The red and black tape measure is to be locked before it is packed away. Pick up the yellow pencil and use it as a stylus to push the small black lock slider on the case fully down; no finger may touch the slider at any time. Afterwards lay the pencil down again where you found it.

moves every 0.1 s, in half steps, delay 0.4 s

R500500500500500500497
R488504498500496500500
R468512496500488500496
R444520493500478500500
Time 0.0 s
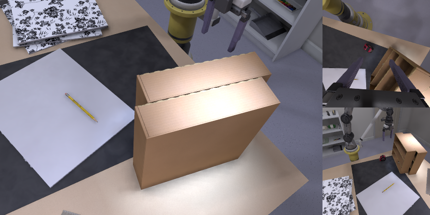C554 R543621393500600500569500428080e537531460

R427526490500468500496
R419528486500464500500
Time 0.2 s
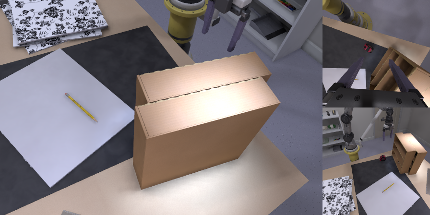C554 R543621392500600500570500428077e537531460

R419528486500464500497
R423530489500462502500
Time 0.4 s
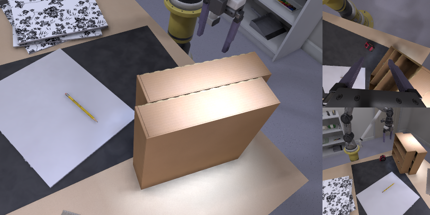C554 R538622392500600500574500433073e536532460

R425528489500462502496
R425526488500462502500
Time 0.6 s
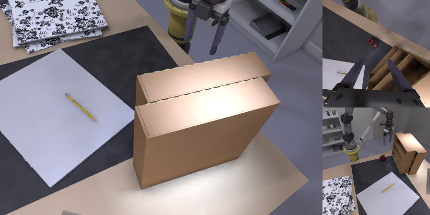C554 R530625391500600500582500443069e533532458

R427526488500464500497
R429528488500464500500
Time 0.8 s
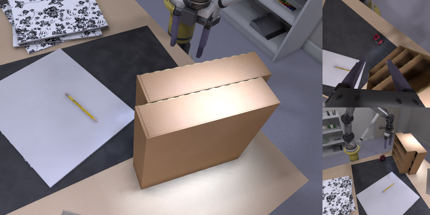C554 R521629389501600500589499455066e530534455

R429528490500462502496
R429528490500462502500
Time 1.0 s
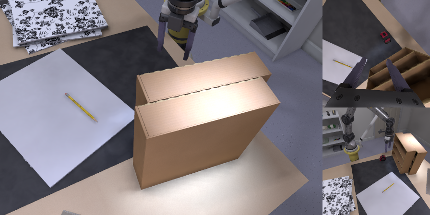C554 R512632388500600500595500468062e527535452

R431528489500462500497
R431528489500462500500
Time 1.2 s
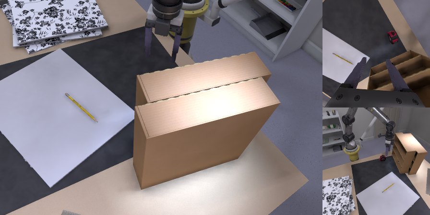C554 R502635386501600500599499485059e521538447

R431528491498464502496
R431530491498464502500
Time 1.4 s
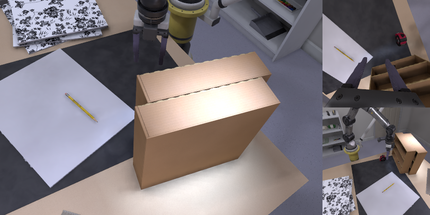C554 R496638385500600500600500496055e519539446

R431532489500462502497
R429534488500462502500
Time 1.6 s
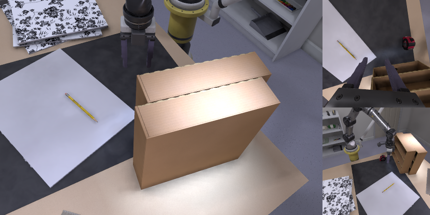C554 R489641384501600501599499511052e515542443

R429536488500464500497
R427538488500464500500
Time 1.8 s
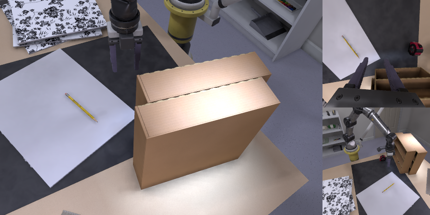C554 R481644383500600500597500524048e510545440

R427542490500462502496
R427550490500462502500
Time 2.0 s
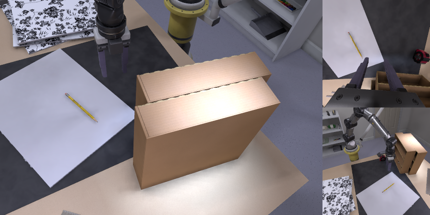C554 R473648382500600500592500538045e506548438

R429558488500464500497
R445556491500474500500
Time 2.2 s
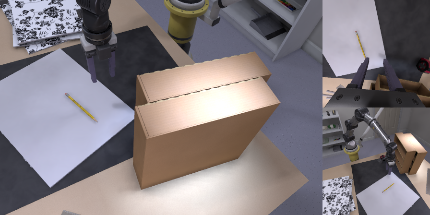C554 R465652380501600500586499551042e500553435

R466548496500486502500
R484532497
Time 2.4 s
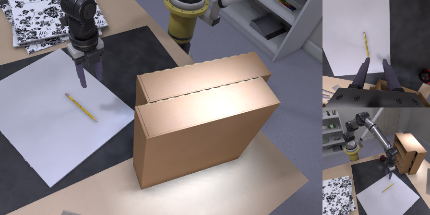C554 R457657379500600500578500563038e495558432

R496514499
hold
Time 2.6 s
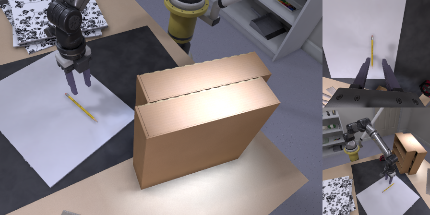C554 R448665378501600501568499573035e487568428

hold
hold
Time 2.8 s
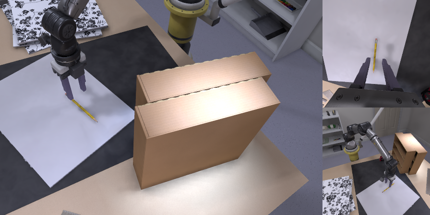C554 R447668378500600501566499575035e486570428

hold
hold
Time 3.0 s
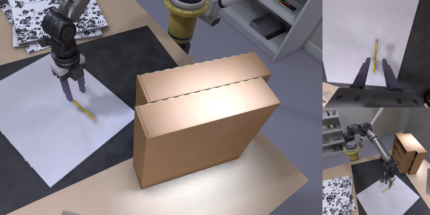C554 R446669377500600500566500575035e486571427

R496516499
R494532499
R496540499
R498540500
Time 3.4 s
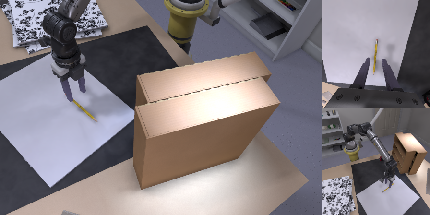C554 R446669377500600500566500575035e486571427

R498532500
R498522500
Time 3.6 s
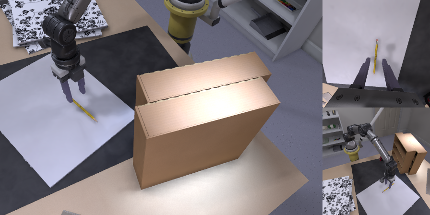C554 R446672377500600500566500575035e485572427

R500514500
R500510500
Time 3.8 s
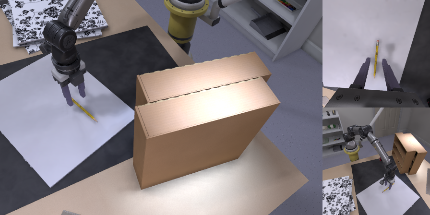C554 R446676377500600500566500575035e484574426

hold
hold
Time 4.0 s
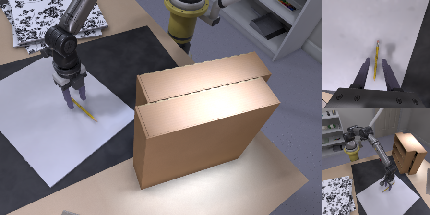C554 R445679377500600500566500575035e484577425

R500500500498500500465
hold
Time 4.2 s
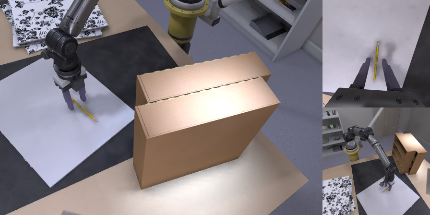C554 R445680377500600500567500575035e483578425

R500500500500500500500
hold
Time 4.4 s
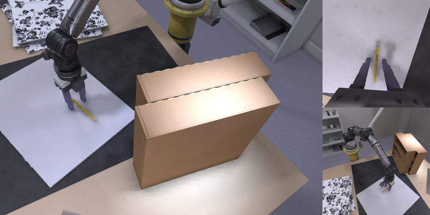C554 R445681377500600500567500575035e483578425

hold
hold
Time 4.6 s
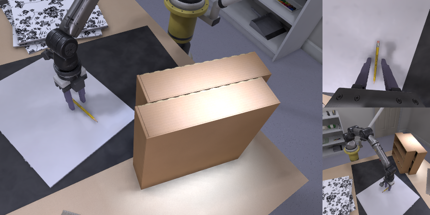C554 R445681377500600500566500575023e483578425

hold
hold
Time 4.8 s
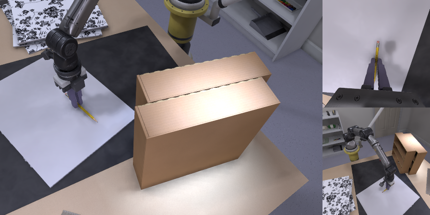C554 R445681377500600500566500575007e483578425

R502478500496502497500
R510456500493502497500
R530436504483504491500
R555430511476508485500
R570432516473510483500
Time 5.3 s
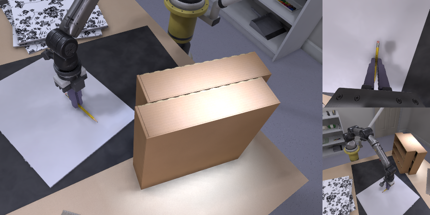C554 R446681377500600500567500575007e483577426

R580444518471510482500
R582454518471508480500
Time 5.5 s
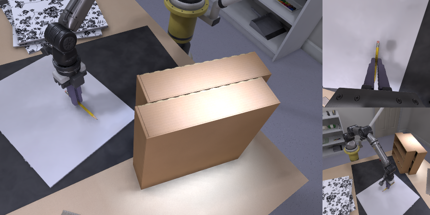C554 R446676377501600497567502574007e484574427

R582460520471508480500
R584464520472508478500
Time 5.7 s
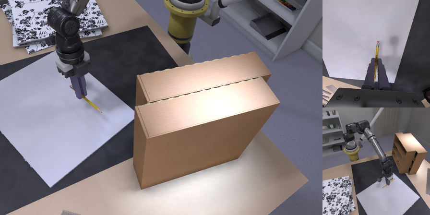C554 R452668378506599488570505572007e487565432

R584468518472508478500
R582470518472508478500
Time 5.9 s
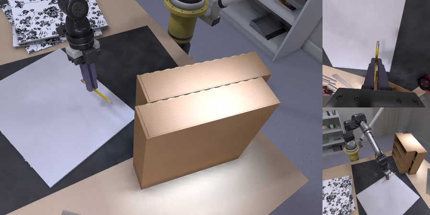C554 R461662380512596476573508568007e491557439

R582472518472508478500
R584474520472508478500
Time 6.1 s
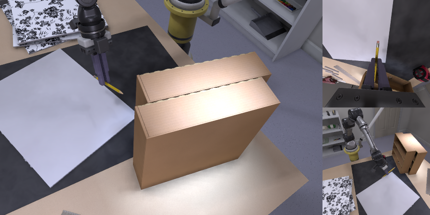C554 R470657382518592465575510565007e495551445

R584478520472508476500e525492531
R586480521472506476500
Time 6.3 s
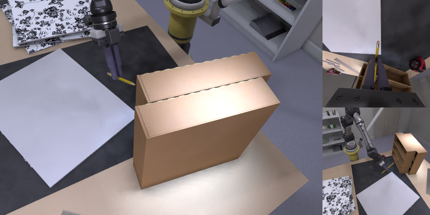C554 R479654385524586455578510561007e499548451

R587480523472506476500
R589484523472504476500
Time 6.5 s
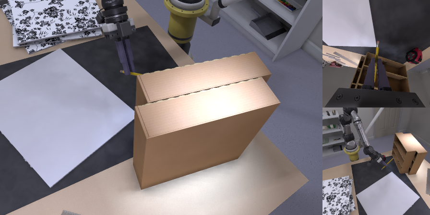C554 R488651387529579445581510558007e502546456

R591490524472504476500
R593496526474504477500e522534510
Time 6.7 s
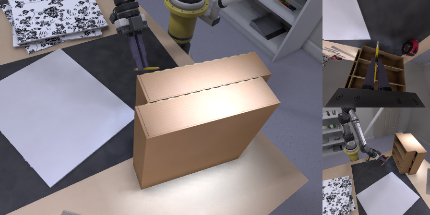C554 R498648389533570436584509554007e506545459

R587504525476504479500e530546516
R565512521483502484500e526546513
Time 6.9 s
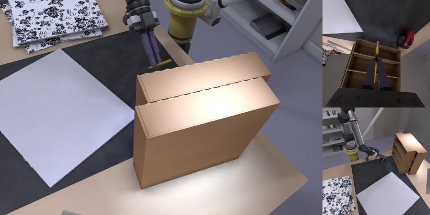C554 R508646392537559429586507551007e508545462

R540518514492500490500e515536507
R519512506497500495500
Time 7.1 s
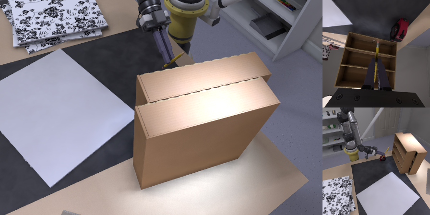C554 R518645395541548422587504549007e510547464

R506504501
hold
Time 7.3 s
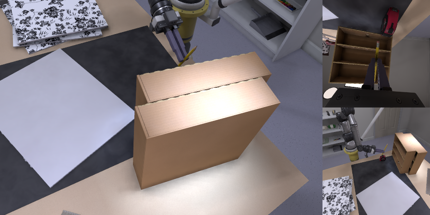C554 R527645398543536417588502547007e514552465

hold
hold
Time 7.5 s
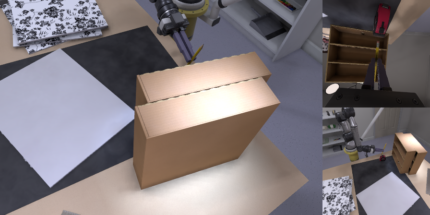C554 R532647399544532416589500546007e516557466

hold
hold
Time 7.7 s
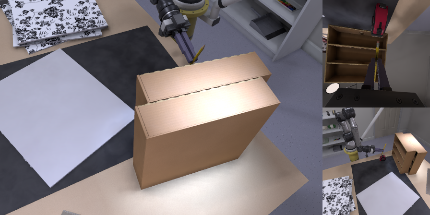C554 R533648399544531416589500546007e516557466

R500508502
R500514502
R500514502e498516500
R500514502e501516504
R500512502e502512502
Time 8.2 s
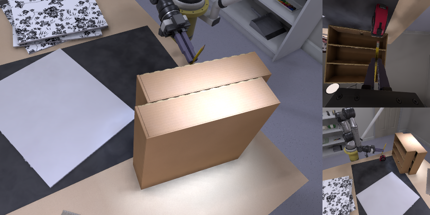C554 R533648400544531416589500546007e516557466

R500510502e500510502
R500508502e500508502
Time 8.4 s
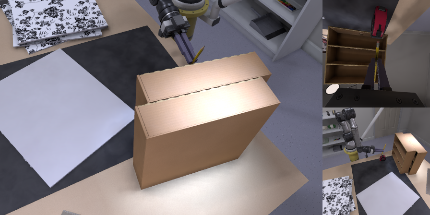C554 R533649400544531416589500546007e515559465

R499508504e499508504
R499508504e499508504
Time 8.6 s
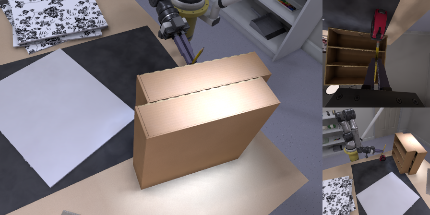C554 R533651400544531416589500546007e515560466

R499508504e500508502
R500508502e500508500
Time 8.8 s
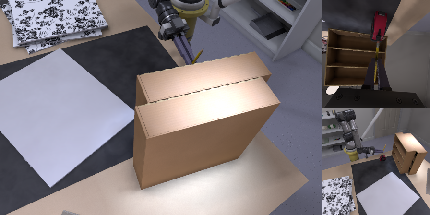C554 R533652400544531416589500546007e515561466

R500506500e500506500
hold
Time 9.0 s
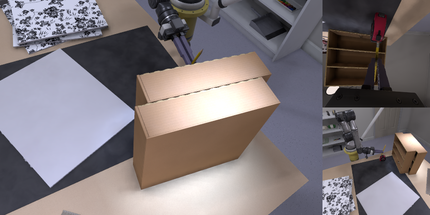C554 R533652401544531416589500546007e515562466

hold
hold
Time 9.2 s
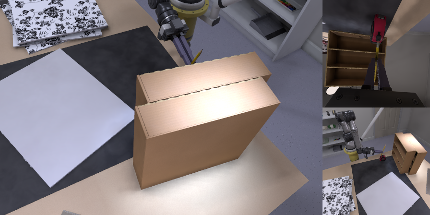C554 R532653401544531416589500546007e515563467

R496486499504500503500
R487468495507498505500
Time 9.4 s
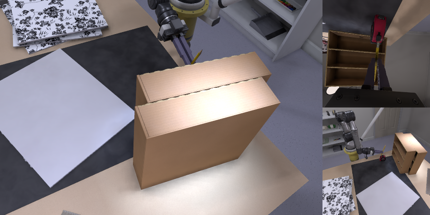C554 R532653401544530416589500546007e515563467

R456468485514496513500e519458530
R421482475522496521500e504464519
R406496472526496525500
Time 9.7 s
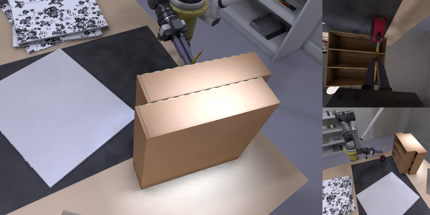C554 R532653401544530416589500546007e515563467

R406508472528496526500
R408514472528496524500
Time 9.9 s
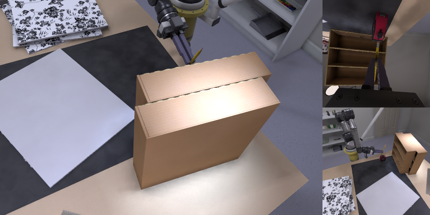C554 R531650401544533417588500547007e517559469

R409516474528494524500
R413520477528494524500
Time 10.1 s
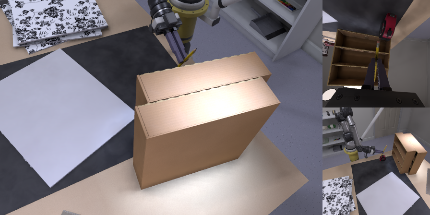C554 R523648398543543421587503549007e518555472

R417522478530494524500
R419522478530492524500
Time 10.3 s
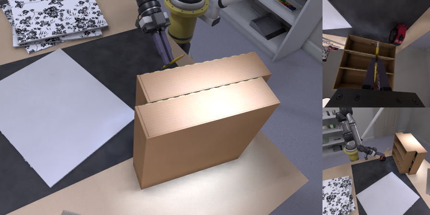C554 R512648395539555427586507551007e515552469

R417524478528492522500
R416526480528492522500
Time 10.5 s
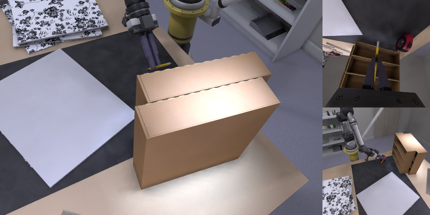C554 R502650392536566434584508554007e511551465

R418528480530492522500
R416532480530490522500
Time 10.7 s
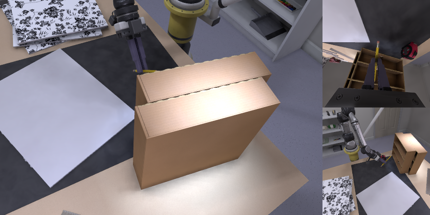C554 R493653389531576443582510557007e507551461

R416536482531490520500
R416542482531490520500
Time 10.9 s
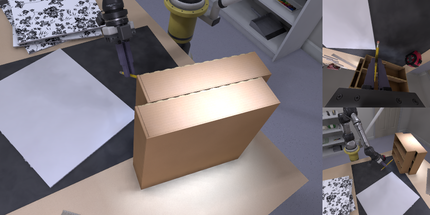C554 R483655386525584453579510561007e503551455

R414546479531490520500
R422554483529492518500
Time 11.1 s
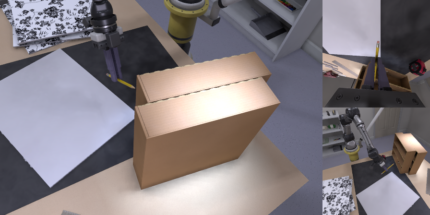C554 R474658384520591464576509564007e499554449

R435560487526492515500
R459556492517494509500
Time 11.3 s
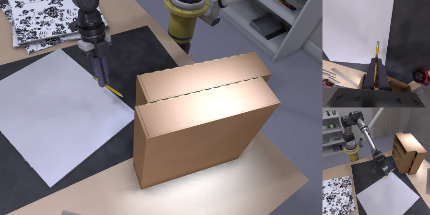C554 R462663381512597478572507569007e492562439

R481542494
R494528497500500502500
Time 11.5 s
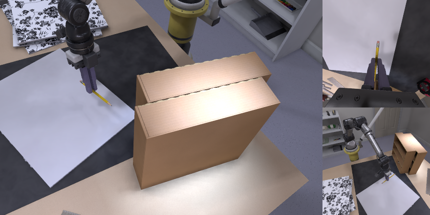C554 R455667379507599487569504572007e490566435

R498518500
R502510502
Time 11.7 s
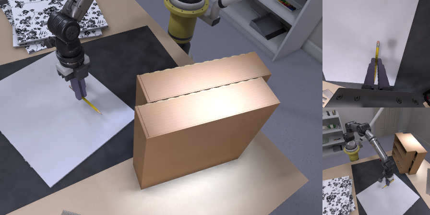C554 R448674378502600498567501574007e486574429

hold
hold
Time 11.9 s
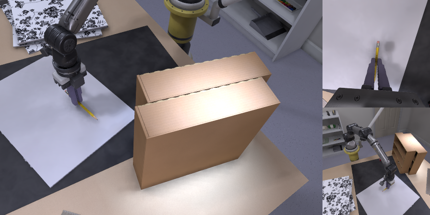C554 R446678377500600500566499575007e484579426

R500500500
R500500500500500500517
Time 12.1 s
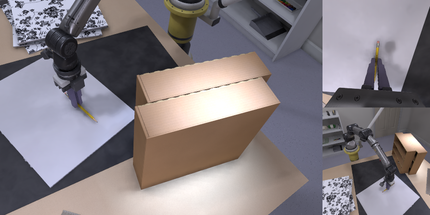C554 R445681377500600500566500575007e484580426

hold
hold
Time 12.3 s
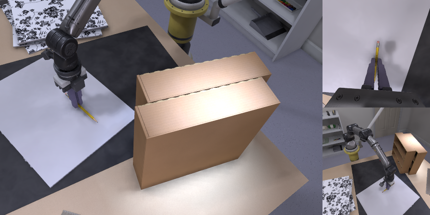C554 R445681377500600500567500575007e484580426

hold
R500496500500500500540
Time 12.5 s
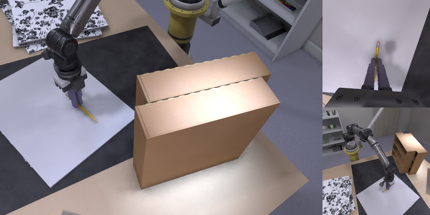C554 R445681377500600500567500575007e484580426

R500480500500500500540
R500460500500500500540
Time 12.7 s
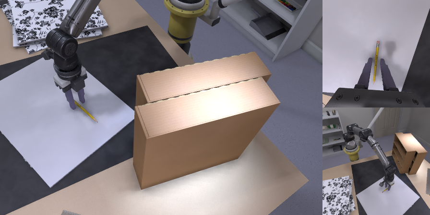C554 R445681377500600500567500575024e484580426

R504436503500500500528
R507418507
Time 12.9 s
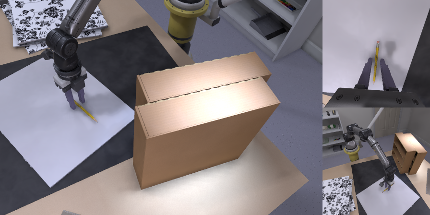C554 R445681377500600500567500575030e484580426

R510408510
R514412513
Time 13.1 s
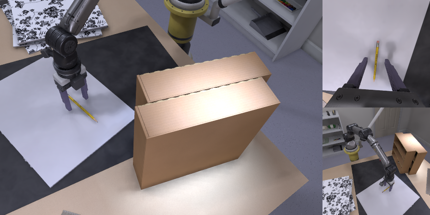C554 R445678377500600500567500575059e484579427

R514430513
R510452510
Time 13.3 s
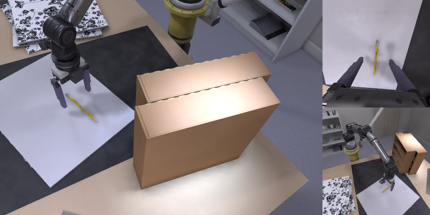C554 R446670378500600499567500575080e486575428

R505476505
hold
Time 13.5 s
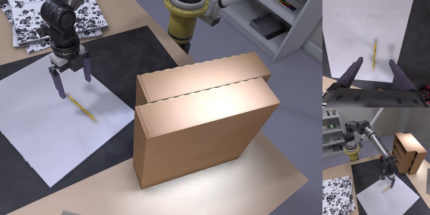C554 R447660379500600499567501575080e488569431

hold
hold
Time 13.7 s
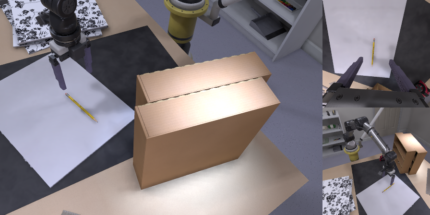C554 R449653380500600499567500575080e490564434

hold
hold
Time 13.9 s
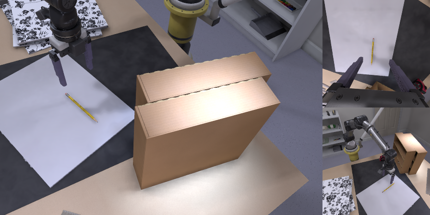C554 R449651381500600500567500575080e491562435

hold
hold
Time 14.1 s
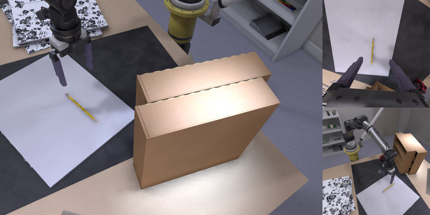C554 R449651381500600500567500575080e491562434

hold
hold
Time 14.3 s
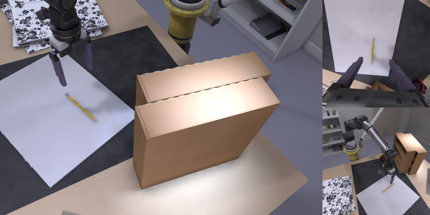C554 R449651381500600500567500575080e491562434

hold
hold
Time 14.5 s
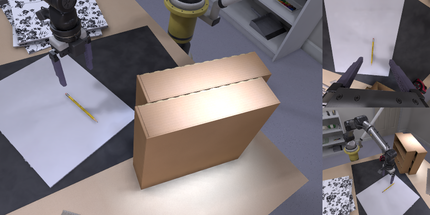C554 R449651381500600500567500575080e491562434

hold
hold
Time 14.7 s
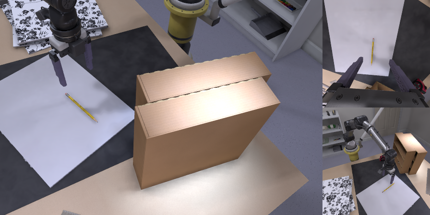C554 R449651381500600500567500575080e491562434

done
